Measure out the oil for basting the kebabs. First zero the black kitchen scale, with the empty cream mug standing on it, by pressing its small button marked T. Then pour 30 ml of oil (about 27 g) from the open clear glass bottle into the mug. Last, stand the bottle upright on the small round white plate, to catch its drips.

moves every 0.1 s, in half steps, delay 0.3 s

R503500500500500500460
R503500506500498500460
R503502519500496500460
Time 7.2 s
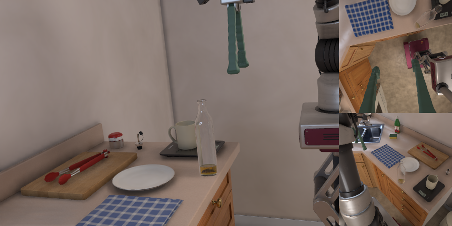C513 R540527458500600500536500593096e608440510

R504506543500492500500
R503510568500488500500
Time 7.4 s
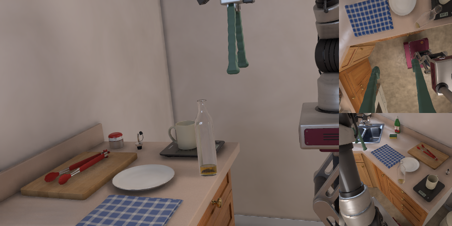C513 R540527458501600500536500593096e608440510

R501514586500484500500
R502516596501482501460
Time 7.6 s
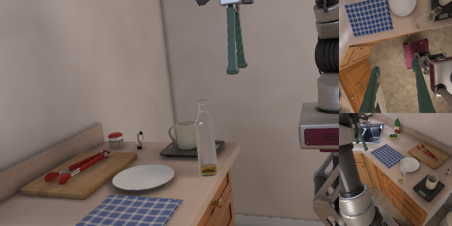C513 R540528461501600499534500594096e609439512

R501518602503480500460
R501520602503480500460
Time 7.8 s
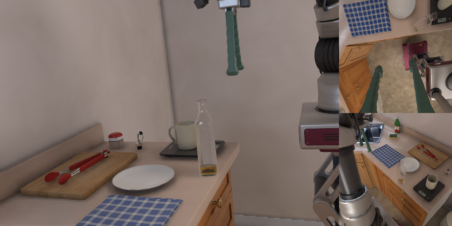C513 R540529470501600499530501596066e611438515

R500522603501480499471
R499522602501480499500
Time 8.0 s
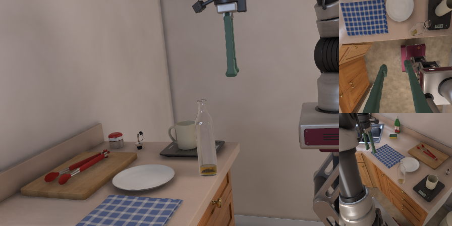C513 R539531481500600499523501597042e614436520

R500524600501480501500
R501526599501480501500
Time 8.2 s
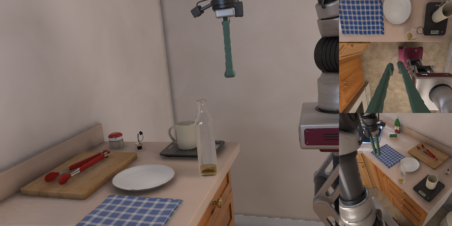C513 R539534492500600499515501599007e616435524

R501530602503480500500
R500532600501480499500
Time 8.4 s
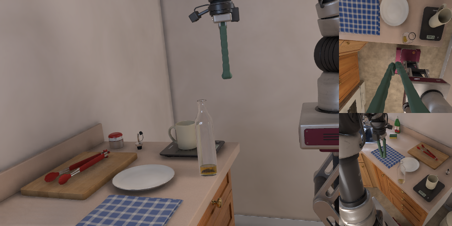C513 R539536503501600499508501600000e618434527

R500534598501480499500
R502536596501480501500
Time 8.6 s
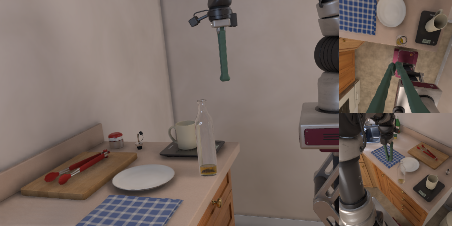C513 R539540515500600499500501600000e619434530

R502538596501480501500
R500542598501480501500
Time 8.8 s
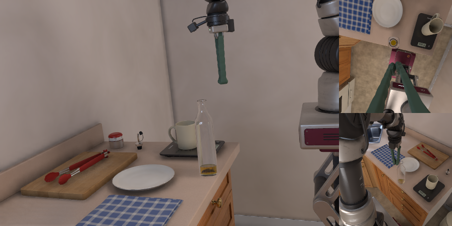C513 R539543526501600499493501600000e619434532

R497548595503480500500
R499550591503480500500
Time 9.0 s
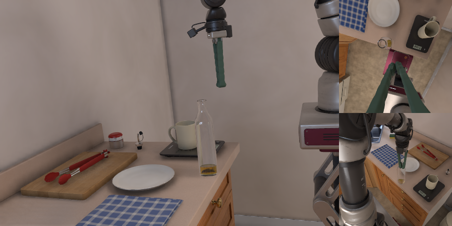C513 R539548536500600499485501599000e617434534

R502556588501478501500
R501558584501480501500
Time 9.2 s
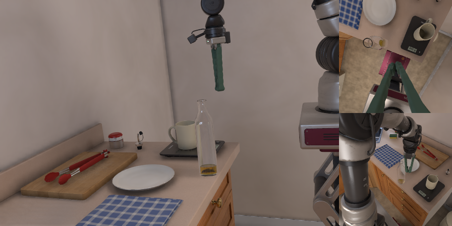C513 R538553547500600499478501598000e614434536

R501566581501480501500
R500572576501480501500
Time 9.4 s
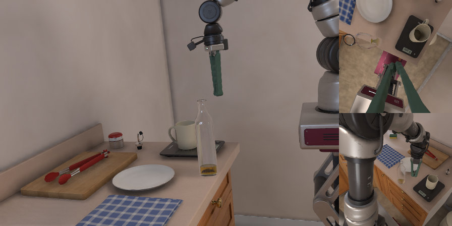C513 R538558557501600499471501596000e610436539

R501580569501480501500
R502584561501480501500
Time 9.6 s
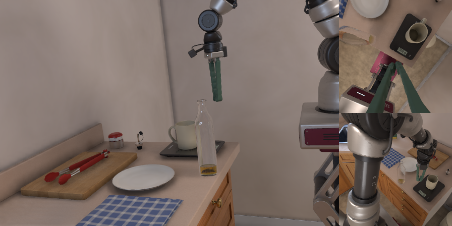C513 R538565566500600499464501593000e604438543

R501590551501480501500
R500594538501480501500e410574556
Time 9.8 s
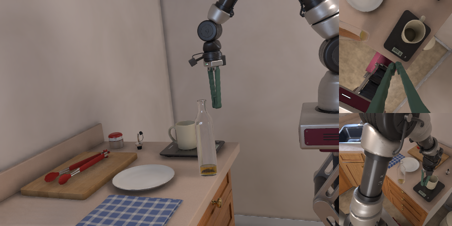C513 R538574574500600499457501590000e598441548

R500588527501482501500
R502578514501484501500
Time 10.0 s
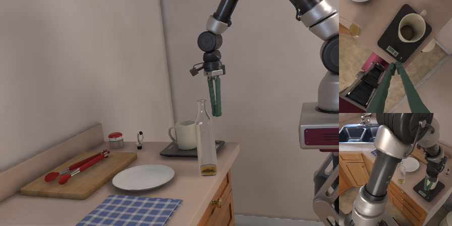C513 R538583580500600499450501587000e591445553

R503554506501488501500
R504536502501492501500
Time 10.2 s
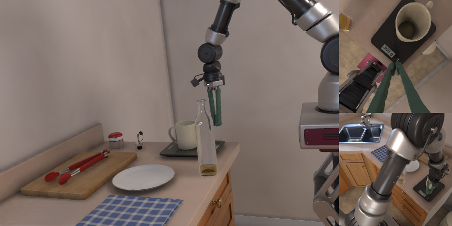C513 R538594584501600499444501583000e585451559

R503518500
hold
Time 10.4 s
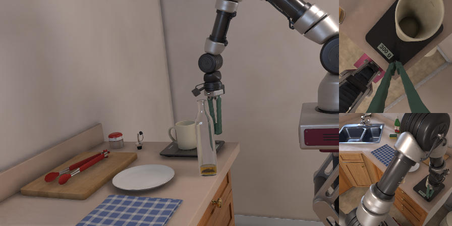C513 R538602586501600499439501579000e579456563

hold
hold
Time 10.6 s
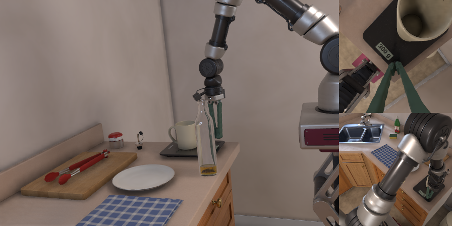C513 R538605586500600500438500578000e577459565

hold
hold
R504496499
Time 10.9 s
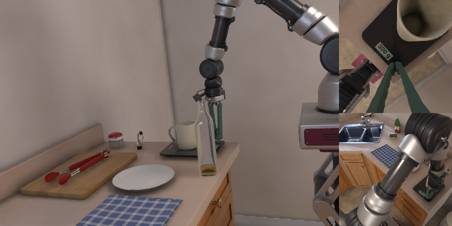C513 R538605586500600500438500578000e576460565

R506496497
hold
hold
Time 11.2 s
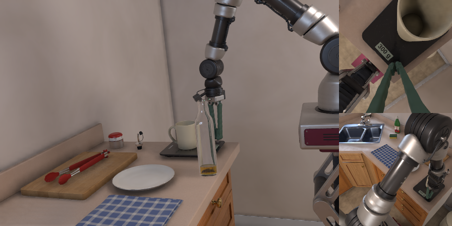C513 R538605586500600500438500578000e576459565

hold
R501500499
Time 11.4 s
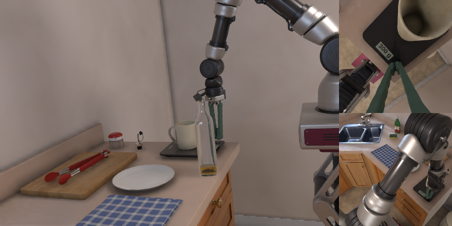C513 R538605586500600500438500578000e576459565

R500504500
R499508499
R501510499
R503510497
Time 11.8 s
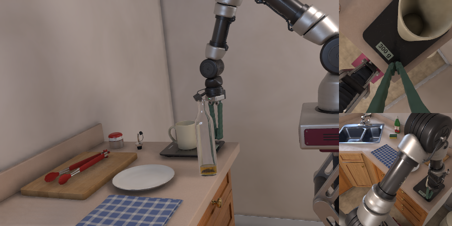C513 R538605586500600500438500578000e576459565

R503510500
R501508499
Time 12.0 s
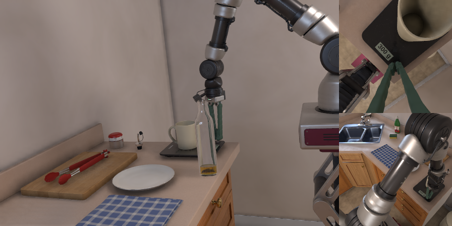C513 R538606586500600500438500578000e576460566

R501508499
R503508497
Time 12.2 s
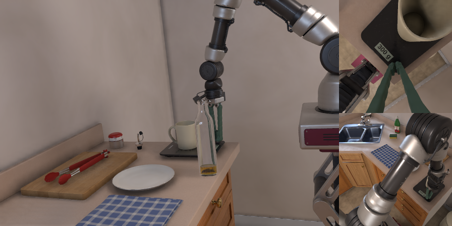C513 R538607586500600500438500578000e575461566

R504510499
R504498499
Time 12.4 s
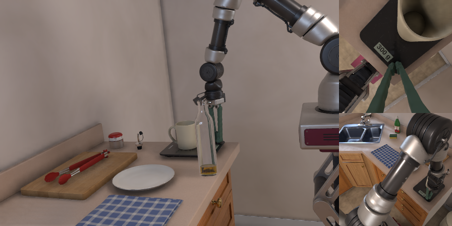C513 R537608586500600500438500578000e574462566

hold
hold
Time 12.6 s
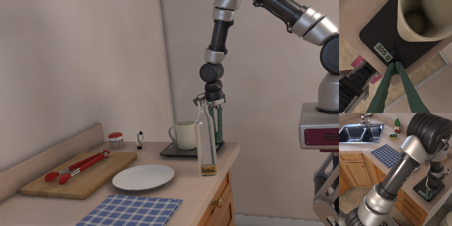C513 R537609586500600500438500578000e574462566

hold
hold
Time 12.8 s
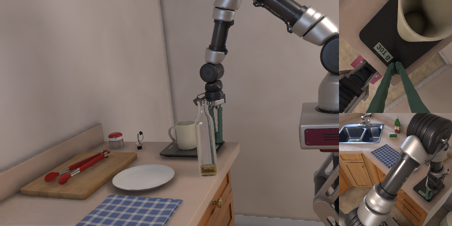C513 R537609586500600500438500578000e574462566

hold
R501492499
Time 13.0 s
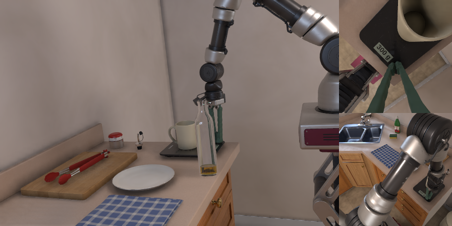C513 R537609586500600500438500578000e574462566

R504486499
R503488500
R503494500
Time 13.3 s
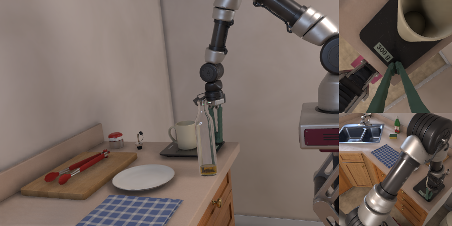C513 R538609586500600500438500578000e574462566

hold
hold
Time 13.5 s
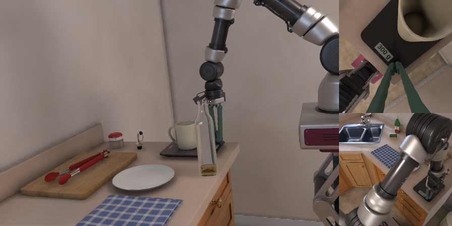C513 R538607586500600500438500578000e575461566

R503488497
R502474496497498503500
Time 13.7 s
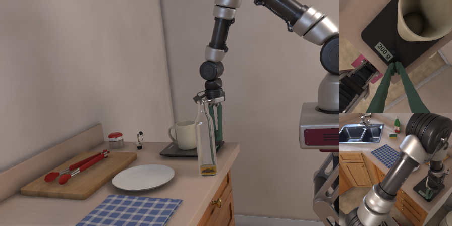C513 R538607586500600500438500578000e575460566

R500460489490494509500
R499448479482492513500
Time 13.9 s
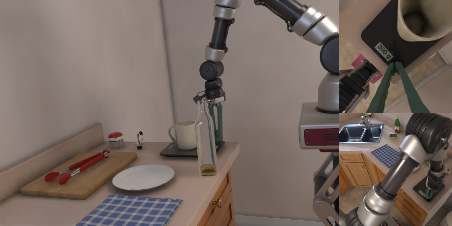C513 R538607586500600500438500578000e575460566

R500442467477490519500
R498442456474488522500
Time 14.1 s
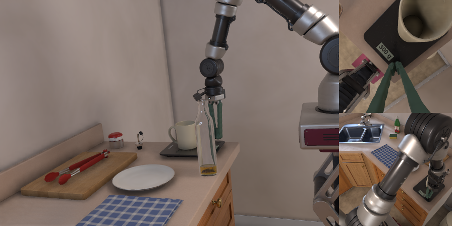C513 R537604585498600498437500577000e577459566

R497446449472488523500
R497450443472488523500
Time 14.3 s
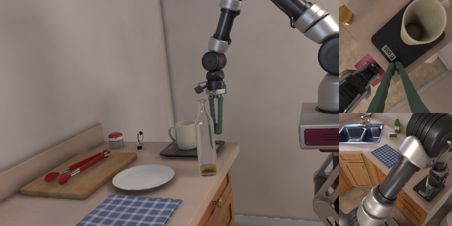C513 R537598582493599491434502575000e584455570

R497456440472486523500
R494458435471486524540
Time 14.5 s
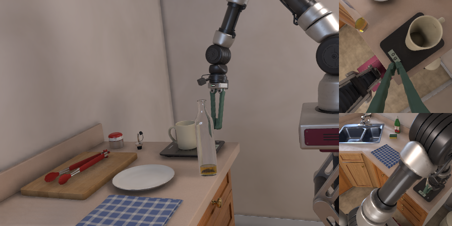C513 R536592577485597482431503572000e592452575

R494462432469488523540
R494466432471488521540
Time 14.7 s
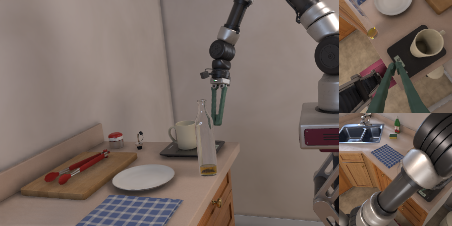C513 R536587571479594473427504568000e600451581

R492470426471486524540
R492476426471486524540e502574588
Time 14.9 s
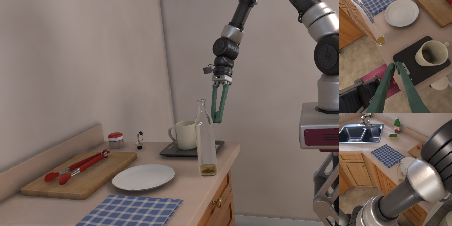C513 R535583565473589462424504564009e607452587

R492484426471488524540e491590590
R490490427472488523500e481604588
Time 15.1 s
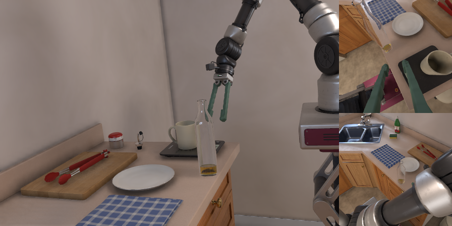C513 R534579557468582453420504560046e611454594

R487500433477490519500
R487510441482494513500
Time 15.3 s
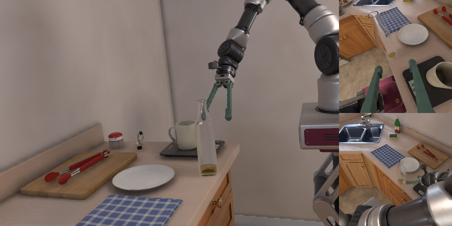C513 R533577549464574443417502556089e615460602

R490514457490496507500
R495512474496498504500
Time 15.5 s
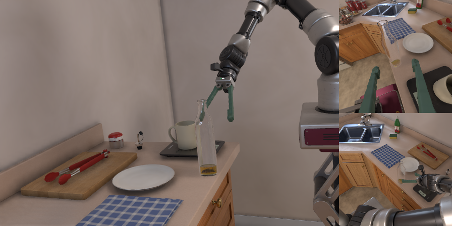C513 R531577542461565435415501552095e616469611

R499508490
R503502497
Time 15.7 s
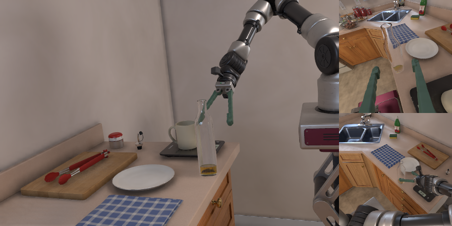C513 R529578536460560431413500550095e614479618

hold
hold
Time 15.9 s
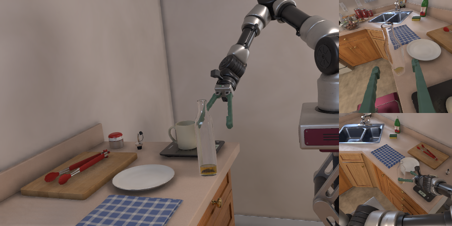C513 R529580534460559430413500550095e612483620

R496502490
R491510481
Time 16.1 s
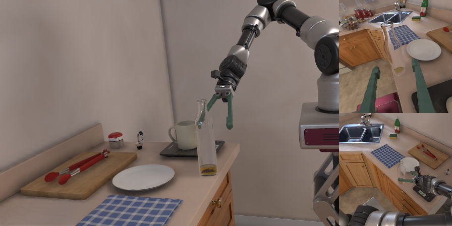C513 R529580534460559430413500550095e612484621

R482520465
R475526455
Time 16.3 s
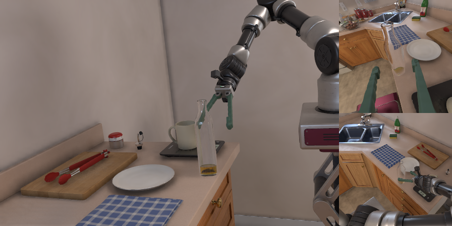C513 R528580534460559430413500550095e612484621

R474526451
R478524455500502500484
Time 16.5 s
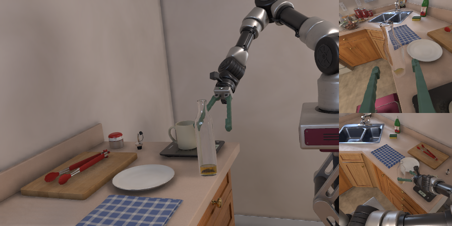C513 R527582532460559430413500550095e610486621

R484518465
R491512478
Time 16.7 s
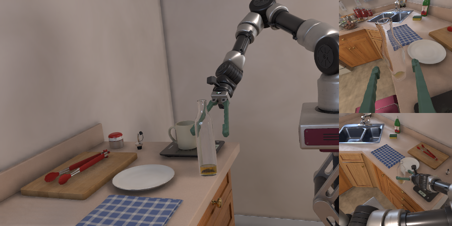C513 R523585527460559430413500549095e604490621

R498504489
R502500496
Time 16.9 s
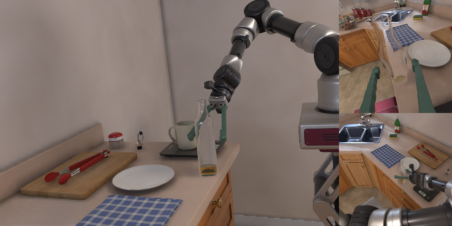C513 R521587522460559430413500550089e598494620

hold
hold
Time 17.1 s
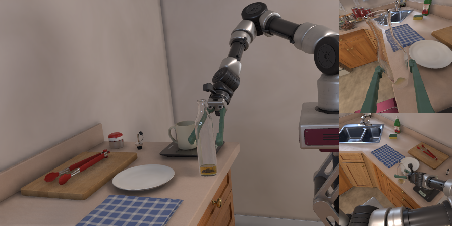C513 R520589520460559430413500550079e595497620

hold
hold
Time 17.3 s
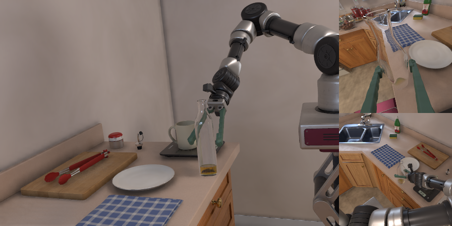C513 R520589520459559430413500550079e595497619

R504498499500500500460
R504500499500500500460
R503500497500500500460
R503500497500500500490
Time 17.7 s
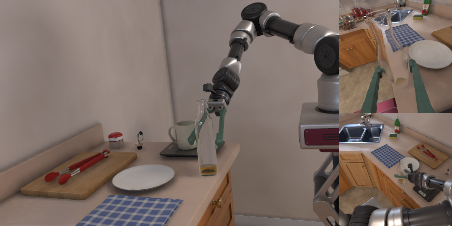C513 R520589520459559430413500550079e595497619

R503492497500500500490
R503480497500500500490
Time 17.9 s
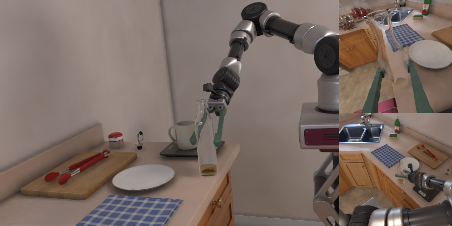C513 R520588520459559430413500550061e595497620

R505466506496500496500
R512456519491502487500
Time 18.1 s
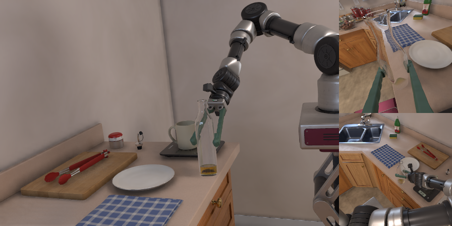C513 R520588520460559430413500550060e595497619

R514456530487504480500
R517470536484506474500e494452467
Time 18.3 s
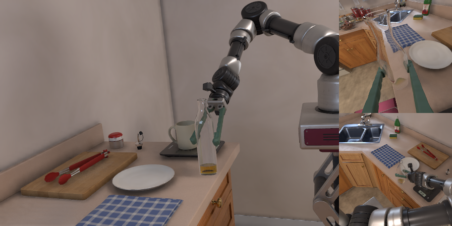C513 R520587520460559430413500550060e595495619

R517482542481506471500e483468470
R518488540480504469500e476484476
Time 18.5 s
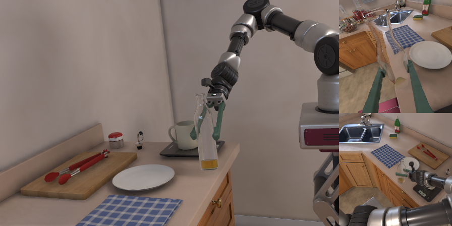C513 R521583522462559428414506550060e598489617

R519492542482504468500
R519494542482504468500
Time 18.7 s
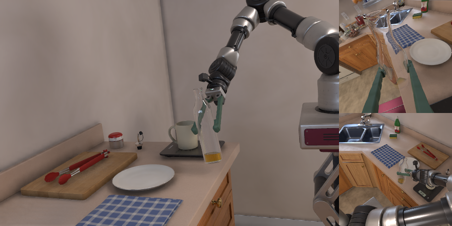C513 R522579526466558426416517552060e600483615

R519494542482504468500
R519496545484504468500
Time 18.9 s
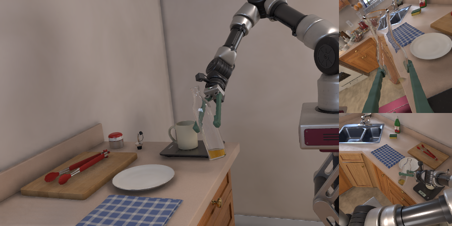C513 R523578531471555422420530551060e600480613

R521496546484504468500
R519496545484504468500
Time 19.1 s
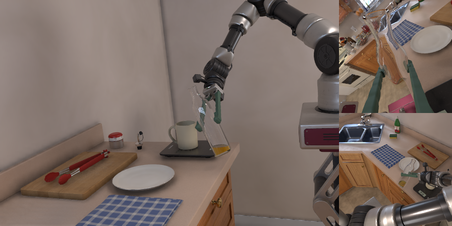C513 R525578535476553418425543550060e600478612

R521496546483504467500
R518496546482504468500
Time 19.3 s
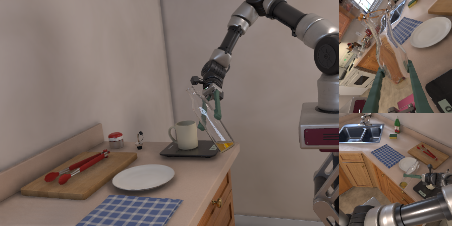C513 R527577541481550415432555548060e599478611

R518498543483504470500
R518498540484504468500
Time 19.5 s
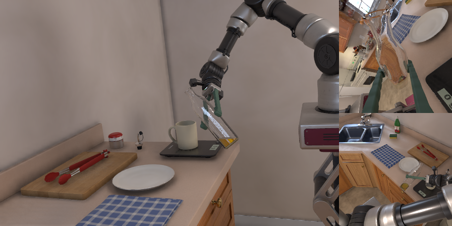C513 R529577546486546413440566545060e598479612

R516496535484502465500
R514496528483502467500
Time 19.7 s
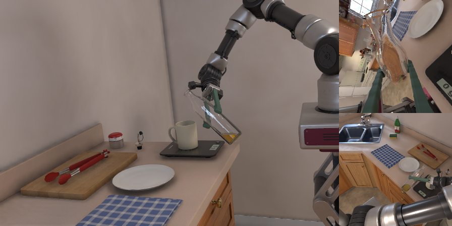C513 R531577551490542410449576541060e597482613

R510498520484502471500
R508498512488502475500
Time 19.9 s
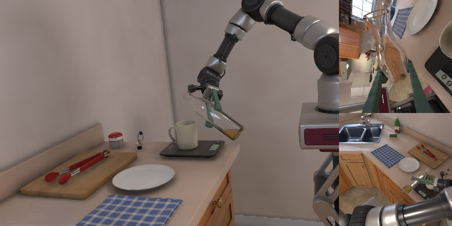C513 R532577556493537407459584537060e596484614

R507498505491502481500
R504496499495502488500
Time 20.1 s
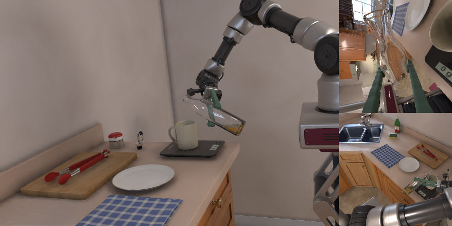C513 R534577559497532405470590531060e594488615

R503496500497500494500
hold
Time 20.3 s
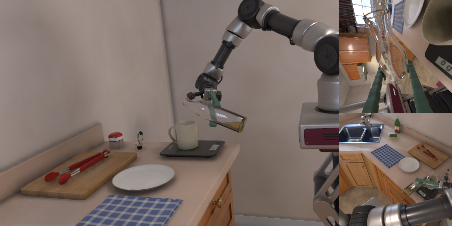C513 R534577561499527404480594527060e593491615

R501498499499500499500
hold
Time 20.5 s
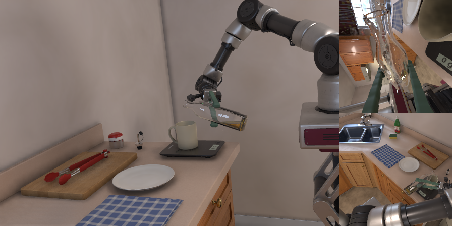C513 R534577561500525403484596525060e592492616

hold
R506494497496500493500
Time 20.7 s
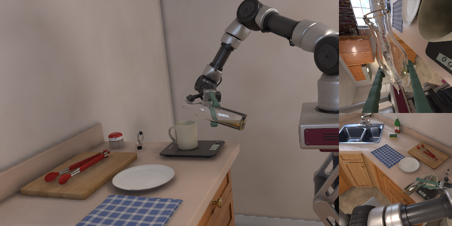C513 R534577561501525403485596524060e592492615

R506490497489500485500
R506488497485500478500
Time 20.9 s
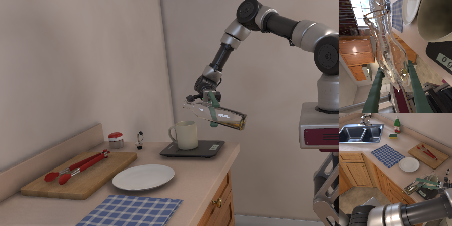C513 R534577561501524403486596524060e591492615

R504484499483500472500
R501476499481500471500
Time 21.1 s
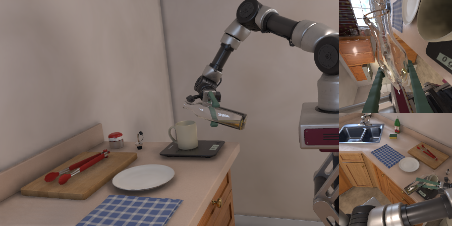C513 R534577561501523403487597523060e591493615

R500472500481502474500
R500476500487500480500
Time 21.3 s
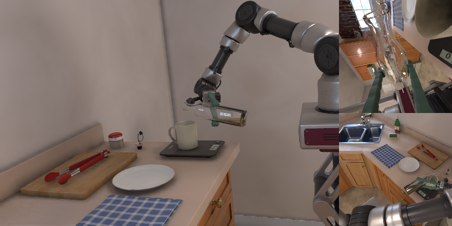C513 R535576561503518402495598518060e590495616

R500480500489500485500
R501486499495500491500
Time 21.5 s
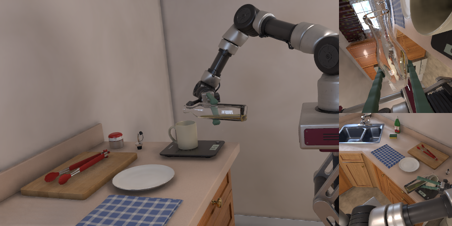C513 R534573561504510401506599511060e588498616

R503492497496500496500
R504494499
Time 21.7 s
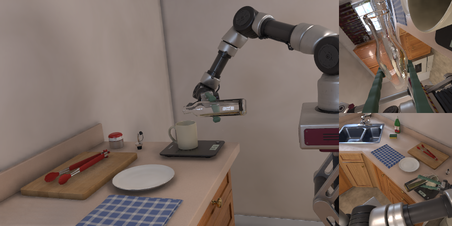C513 R534571561505504400514599505060e587499616

hold
R501496499
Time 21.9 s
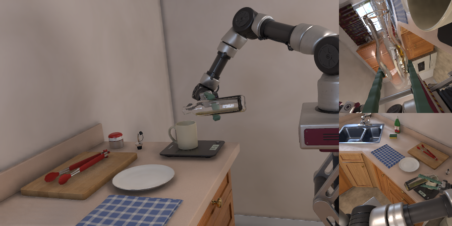C513 R534570561505502400518598503060e587500616

hold
hold
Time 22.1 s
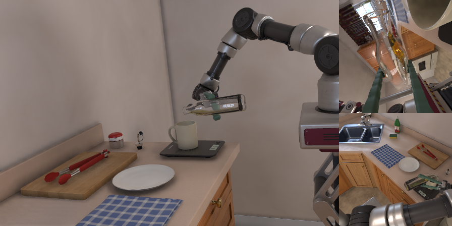C513 R534569561505501400518598502060e587500616

hold
hold
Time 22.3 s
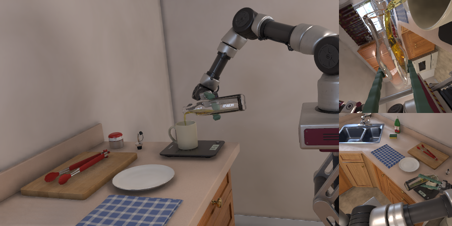C513 R534569561505501400518598502060e587500616

hold
hold
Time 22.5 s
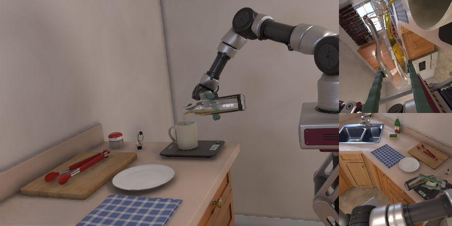C513 R534569561505501400518598502060e587500616

hold
hold
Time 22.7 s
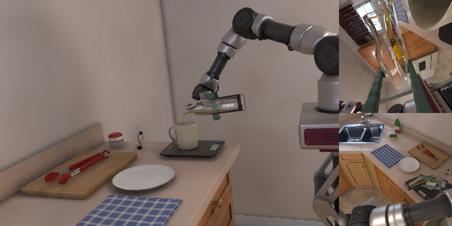C513 R534569561505501400518598502060e587500616

hold
hold
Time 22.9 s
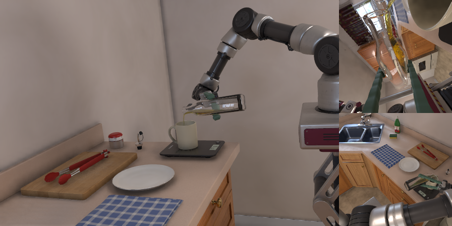C513 R534569561505501400518598502060e587500616

hold
hold
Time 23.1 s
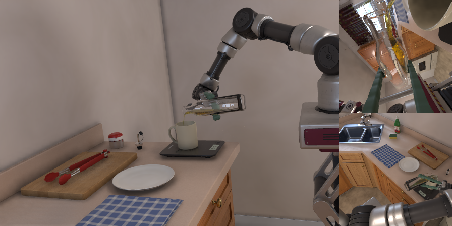C513 R534569561505501400518598502060e587500616

hold
hold
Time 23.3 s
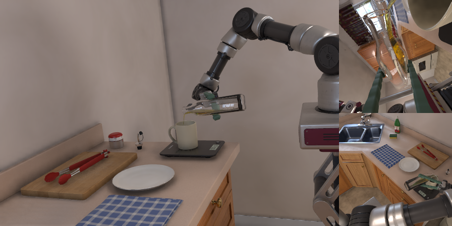C513 R534569561505501400518598502060e587500616

R504496499500500497500
hold
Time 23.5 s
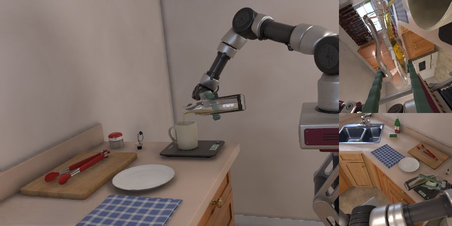C513 R534569561505501400518598502060e587500616

hold
hold
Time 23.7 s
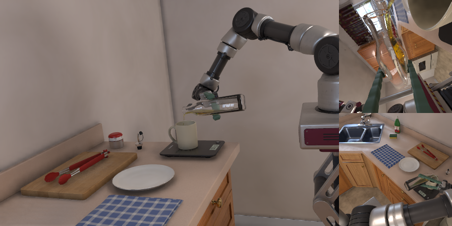C513 R534569561505501400518598502060e587500616

hold
hold
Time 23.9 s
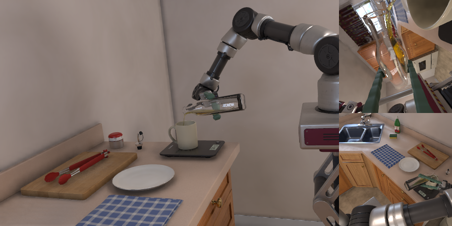C513 R534569561505501400520598502060e587500616

hold
hold
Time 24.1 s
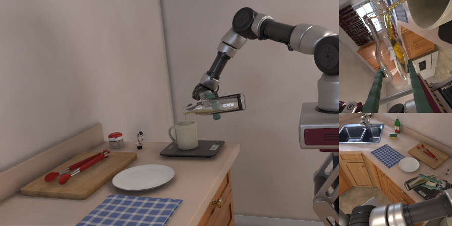C513 R534569561505501400520598502060e587500616

hold
hold
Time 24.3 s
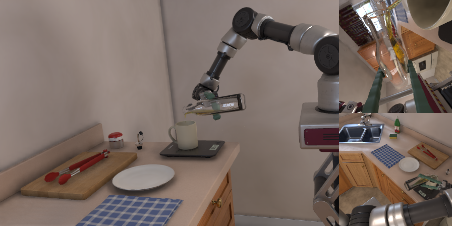C513 R534569561505501400520598502060e587500616

hold
hold
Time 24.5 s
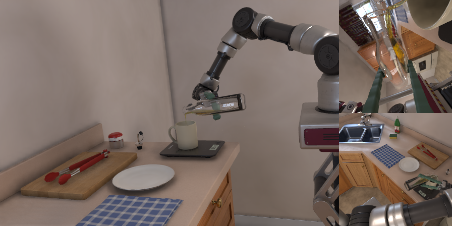C513 R534569561505501400520598502060e587500616

hold
hold
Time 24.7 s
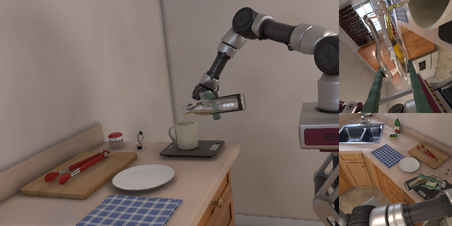C513 R534569561505501400520598502060e587500616

hold
hold
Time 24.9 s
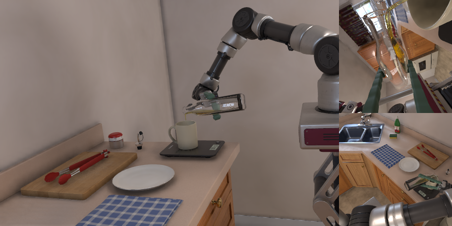C513 R534569561505501400520598502060e587500616

hold
hold
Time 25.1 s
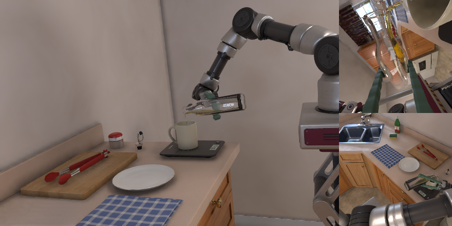C513 R534569561505501400520598502060e587500616

hold
R501496499
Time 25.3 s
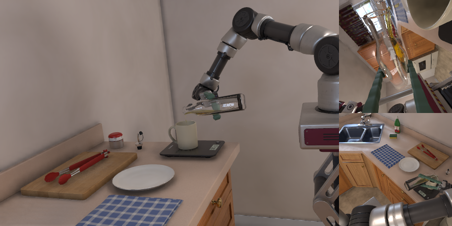C513 R534569561505501400520598502060e587500616

hold
R503496497499502499500
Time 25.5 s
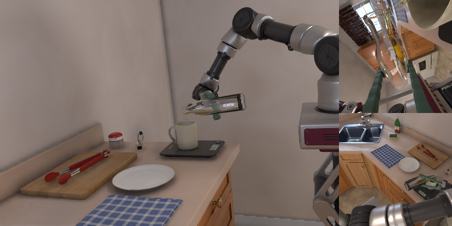C513 R534569561505501400520598502060e587500616

R504496499
hold
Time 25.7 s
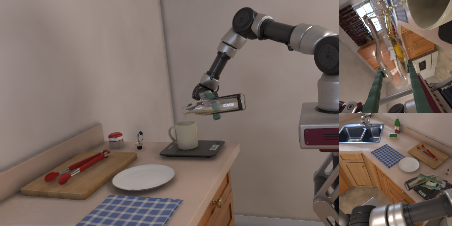C513 R534569561505501400520598502060e587500616

hold
hold
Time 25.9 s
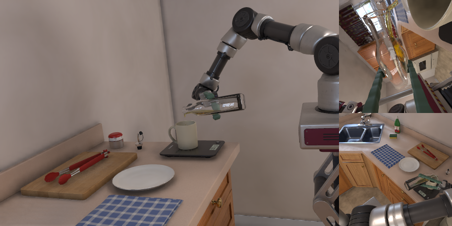C513 R534569561505500400520598501060e587500616

hold
hold
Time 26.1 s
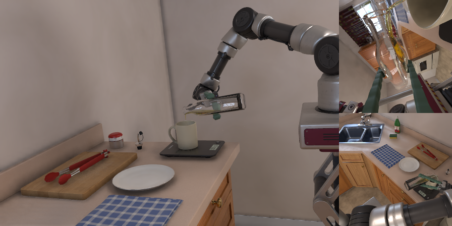C513 R534569561504500400520598501060e587500616

hold
hold
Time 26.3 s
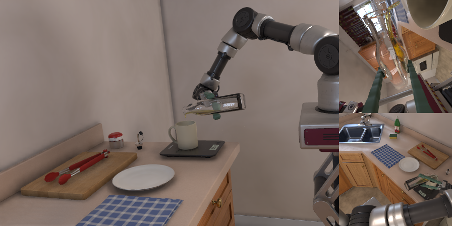C513 R534569561504500400520598501060e587500616

hold
hold
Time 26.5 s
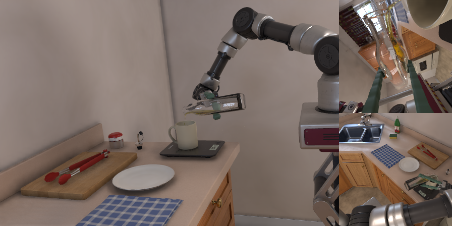C513 R534569561504500400520598501060e587500616

hold
hold
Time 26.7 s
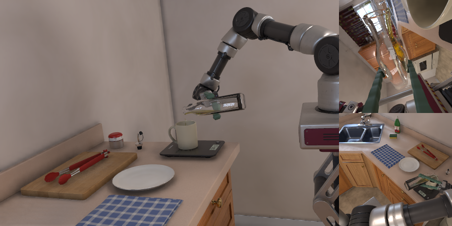C513 R534569561504500400520598501060e587500616

hold
hold
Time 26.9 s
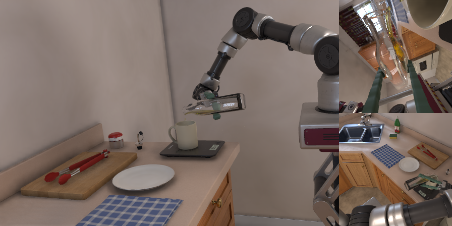C513 R534569561504500400520598501060e587500616

hold
hold
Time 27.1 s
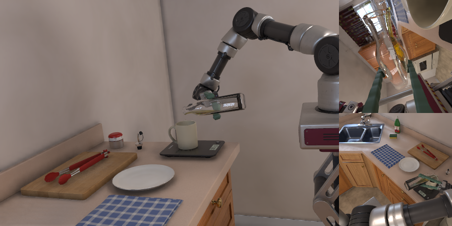C513 R534569561504500400520598501060e587500616

hold
hold
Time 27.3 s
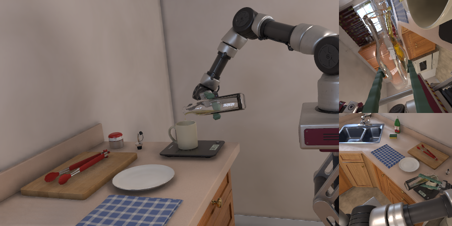C513 R534569561504500400520598501060e587500616

hold
hold
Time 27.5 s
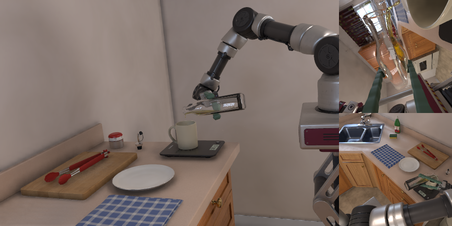C513 R534569561504500400520598501060e587500616

hold
hold
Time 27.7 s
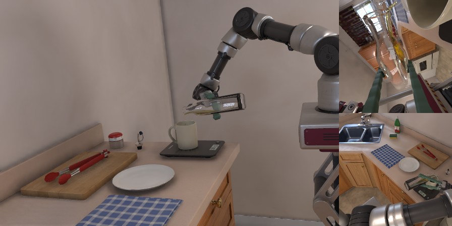C513 R534569561504500400520598501060e587500616

hold
hold
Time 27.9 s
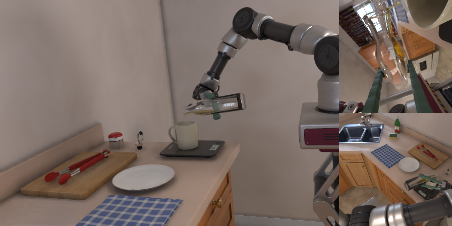C513 R534569561504500400520598501060e587500616

hold
hold
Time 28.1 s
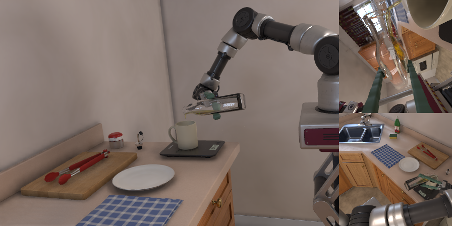C513 R534569561504500400520598501060e587500616

hold
hold
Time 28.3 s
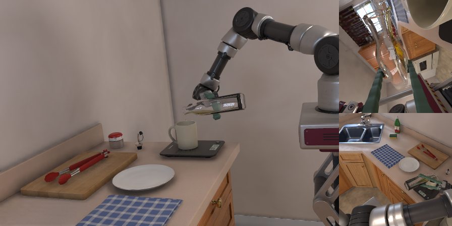C513 R534569561504500400520598501060e587500616

hold
hold
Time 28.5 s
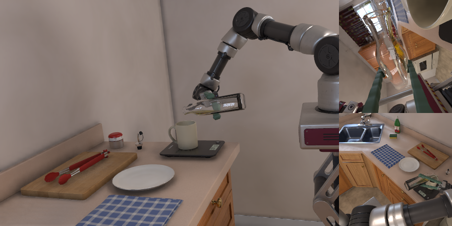C513 R534569561504500400520598501060e587500616

hold
hold
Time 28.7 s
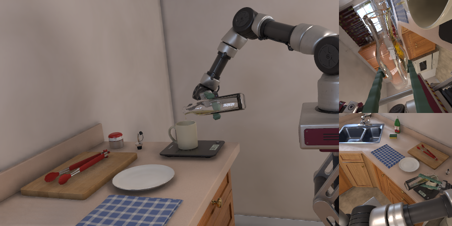C513 R534569561504500400520598501060e587500616

hold
hold
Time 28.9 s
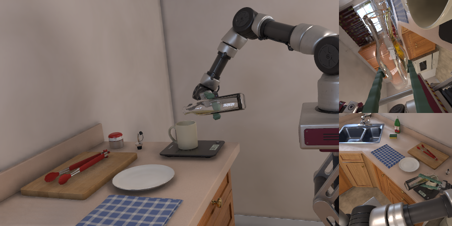C513 R534569561504500400520598501060e587500616

hold
hold
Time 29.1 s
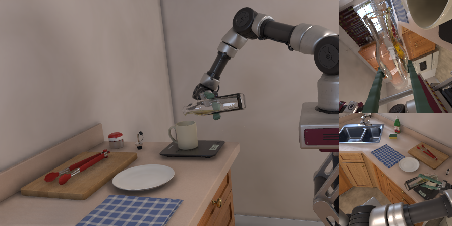C513 R534569561504500400520598501060e587500616

hold
hold
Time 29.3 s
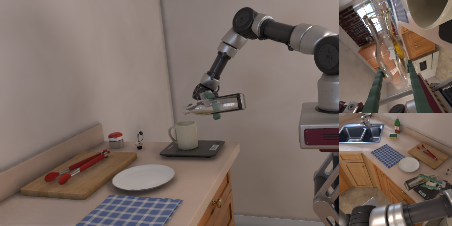C513 R534569561504500400520598501060e587500616

hold
hold
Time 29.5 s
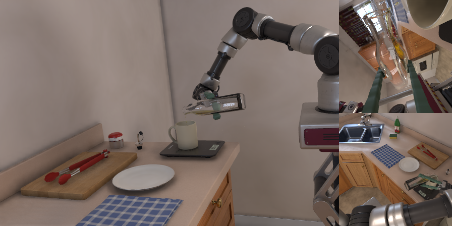C513 R534569561504500400520598501060e587500616

hold
R501504499505500509500
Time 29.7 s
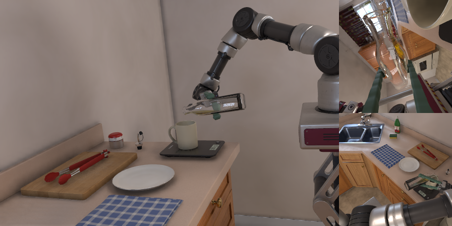C513 R534569561504500400520598501060e587500616

R501512499512500519500
R503518497516500526500
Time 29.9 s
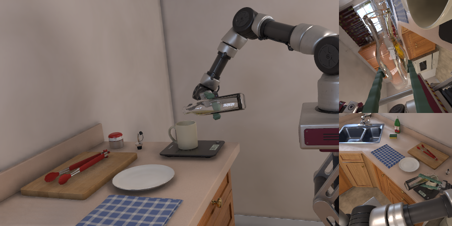C513 R534569561504500400520598501060e587500616

R504518499519500529500
R501518499520500531500
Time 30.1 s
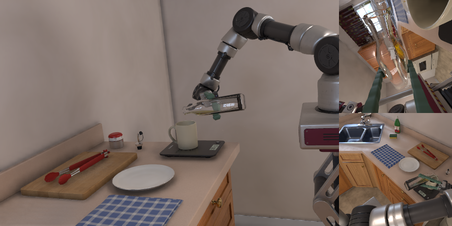C513 R534570561504502400518598503060e587500616

R499516499521500532500
R497512497521500532500
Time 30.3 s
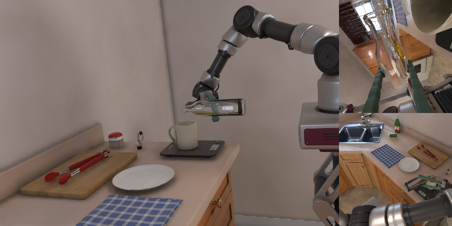C513 R534572561504508400508599508060e588498616

R497510497521500532500
R496508496518500532500
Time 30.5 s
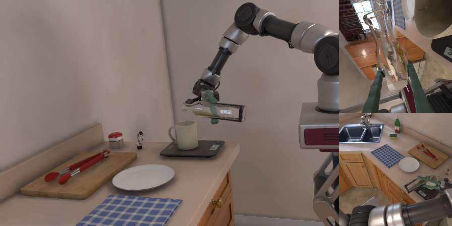C513 R534574561503516401497599516060e589495616

R492504494518498532500
R489504491518498532500
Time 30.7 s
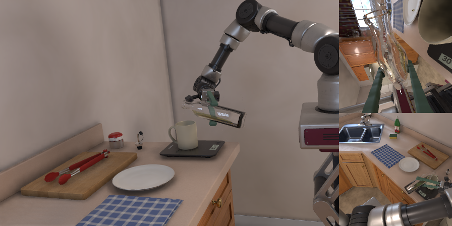C513 R533576561500524403485596524060e591492615

R488502490517498533500
R486500488517498533500
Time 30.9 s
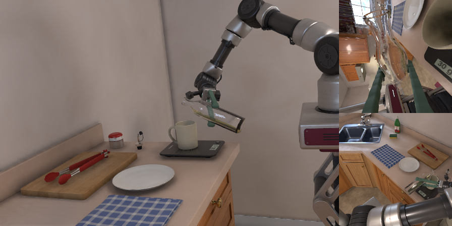C513 R532577560497531405474591531060e593489615

R482498487517496533500
R475496482516494535500
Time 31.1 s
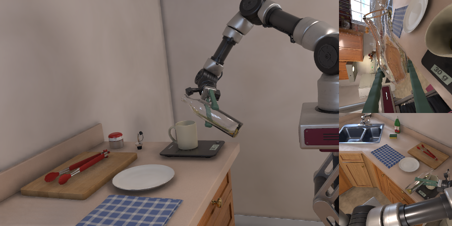C513 R531578559494538408463585537060e595486614

R473494479514494533500
R468492477514494533500
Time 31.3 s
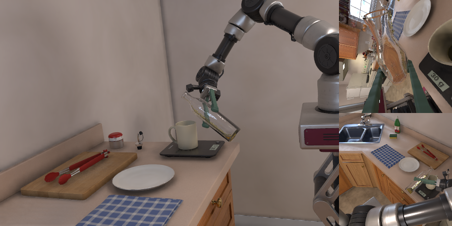C513 R529578558489542410452577542060e597484614

R464490473516492535500
R458490466514490533500
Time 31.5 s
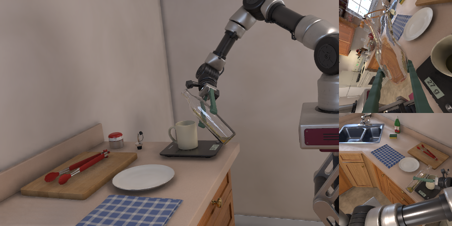C513 R526578556486547413442567545060e598482613

R451490461514490533500
R444490459514488533500
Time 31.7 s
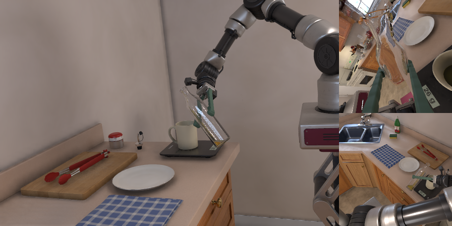C513 R522578554482549415433557547060e598481613

R438488453514486533500e436526475
R429488446514484530500
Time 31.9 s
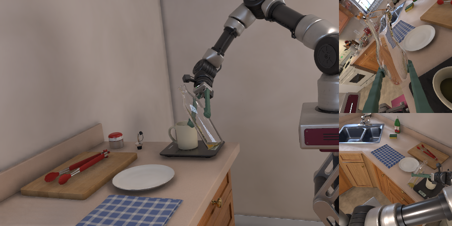C513 R518577551479552417424545548060e597481612

R420488440514482528500
R418490437512482525500
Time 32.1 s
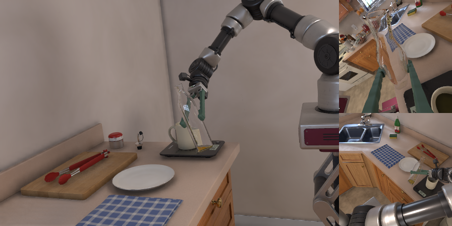C513 R511577547476554419417532546060e595482611

R415492434512482522500
R415496434509482516500
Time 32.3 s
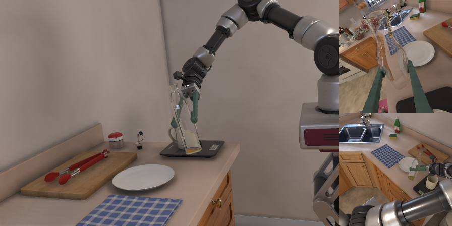C513 R503576541475555421412520542060e589482608

R416502436505484512500
R426510443503488506500
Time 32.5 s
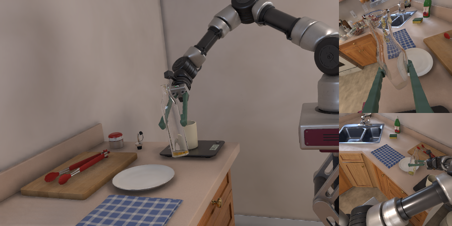C513 R494575535476557421407510536060e582484603

R440520452500492503500
R462530467500496503500
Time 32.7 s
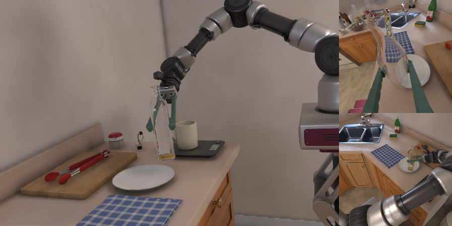C513 R484575528478559422404503529060e573487597

R481536482
R495528494
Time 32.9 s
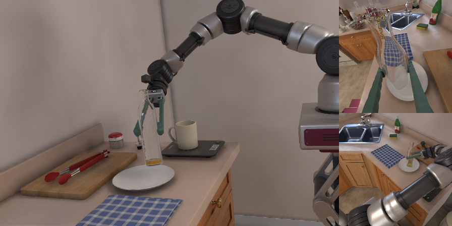C513 R475576521482559421403501524060e565492591

R501516499
R504506499
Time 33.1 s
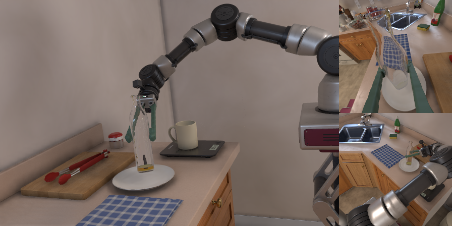C513 R470580517483559421402500521060e559498587

hold
hold
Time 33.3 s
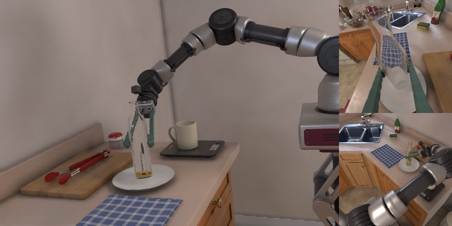C513 R469584516482559421402500522060e558501586

R504496502500500500500
hold
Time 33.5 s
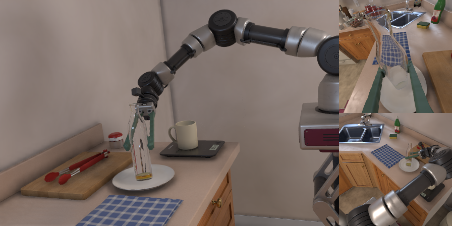C513 R469585516482559421402500522060e558501586

R504496499
R503500497
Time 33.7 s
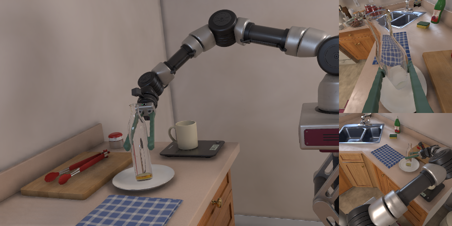C513 R469585516482559421402500522060e558501586

R503504497
R504506499
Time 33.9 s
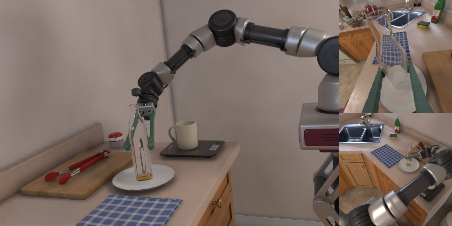C513 R469585517483559421402500522060e558501586

R504506499
R504506499
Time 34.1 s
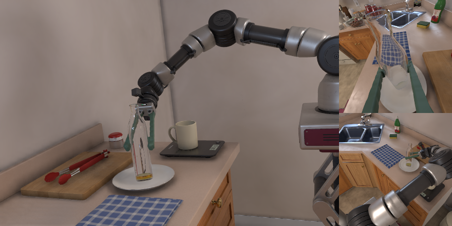C513 R469585517483559421402500522060e557502586

R507496499
R504496499
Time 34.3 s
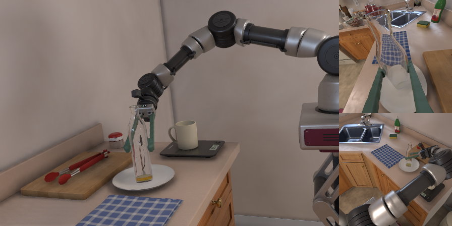C513 R469587516483559421402500522060e557502586

hold
hold
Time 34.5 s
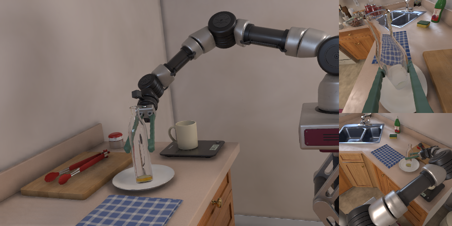C513 R469587517482559421402500522060e557503587

hold
hold
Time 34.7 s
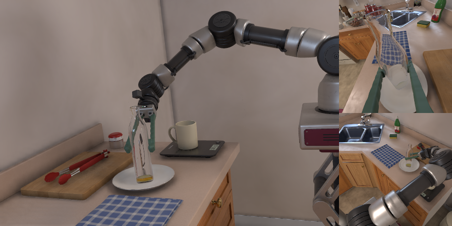C513 R469587517483559421402500522060e557503587

R504498499500500500536
hold
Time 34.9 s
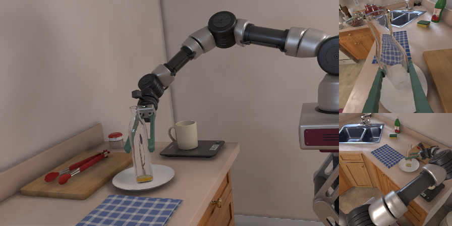C513 R469587517483559421402500522060e557503586

hold
R501498499
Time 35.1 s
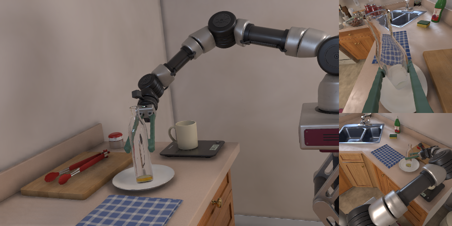C513 R469587517483559421402500522060e557503587

hold
R506496503
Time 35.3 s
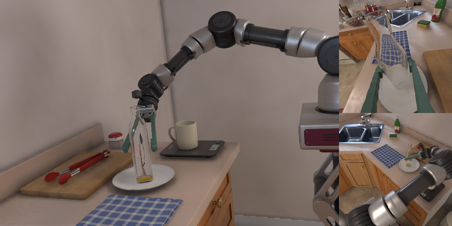C513 R469587517483559421402500522090e557503586

R507490510
R509482524
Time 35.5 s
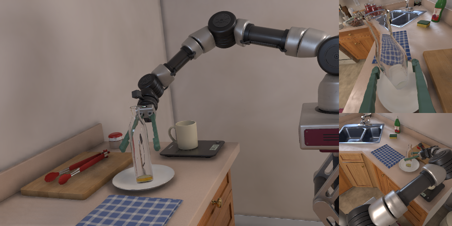C513 R469587517483559421402500522096e557503586

R513474537
R515468552
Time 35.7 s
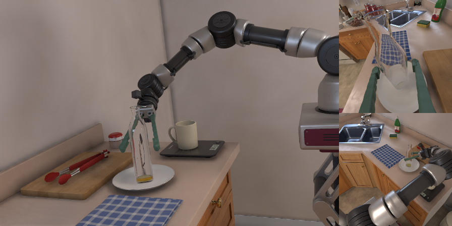C513 R469587517483559421402500522096e557503586

R517462563
R517464563
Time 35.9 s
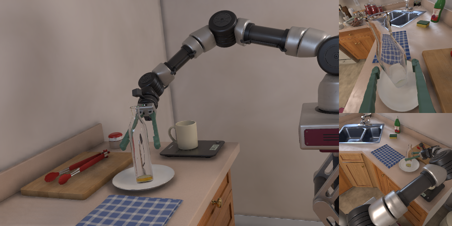C513 R469586519483559421402500522096e558502588

R515468554
R511476539
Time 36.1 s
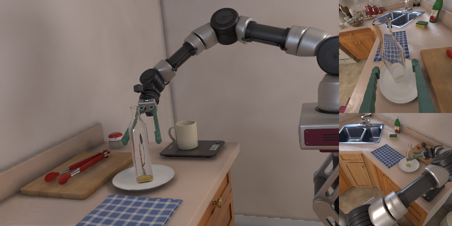C513 R471582525483559421402500522096e561499590

R509484522
R507490510
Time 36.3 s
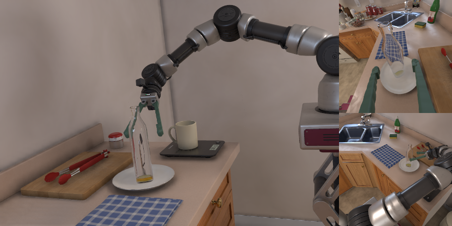C513 R472579532482559421402500522096e564497593

hold
hold
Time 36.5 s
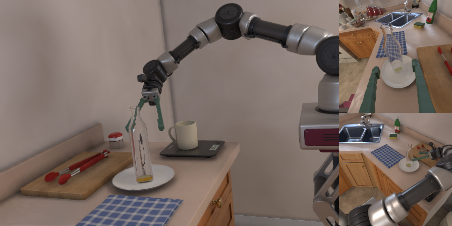C513 R473576537482559421402500522096e566496595

hold
hold
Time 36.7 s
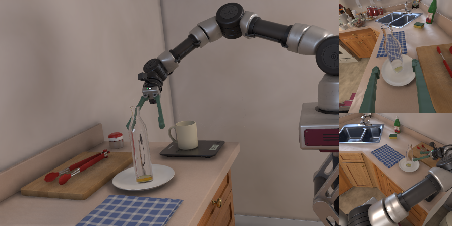C513 R474575538483559421402500522096e567496595

hold
hold
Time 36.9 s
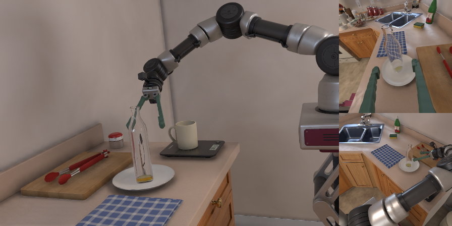C513 R474575538483559421402500522096e567496595

hold
hold
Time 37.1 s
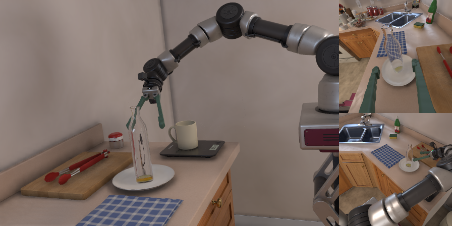C513 R474575538483559421402500522096e567496595

hold
hold
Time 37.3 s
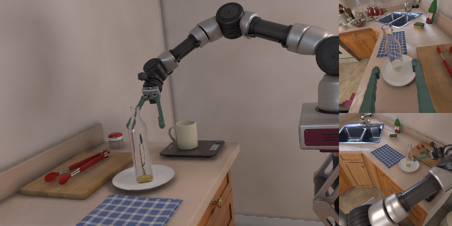C513 R474575538483559421402500522096e566496595

hold
hold
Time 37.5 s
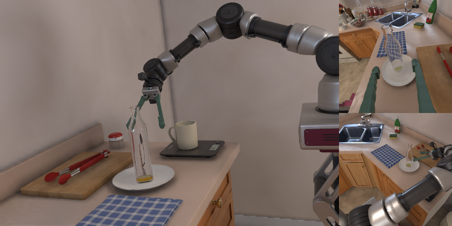C513 R474575538483559421402500522096e566496595

hold
hold
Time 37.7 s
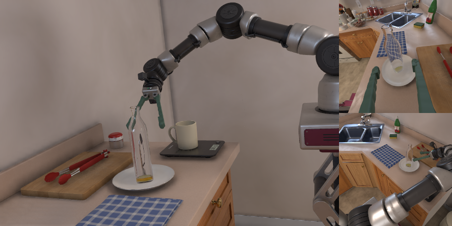C513 R474575538483559421402500522096e566496595

hold
hold
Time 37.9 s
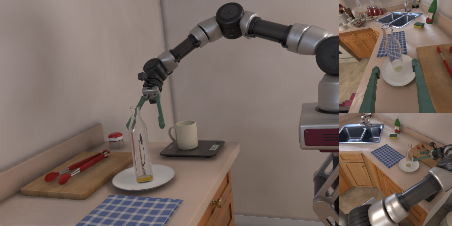C513 R474575538483559421402500522096e566496595

hold
hold
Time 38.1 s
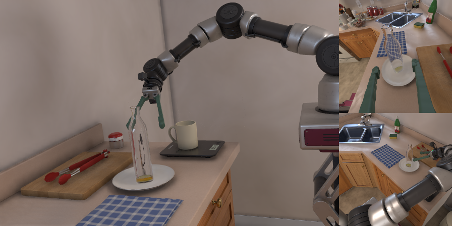C513 R474575538483559421402500522096e566496595

done
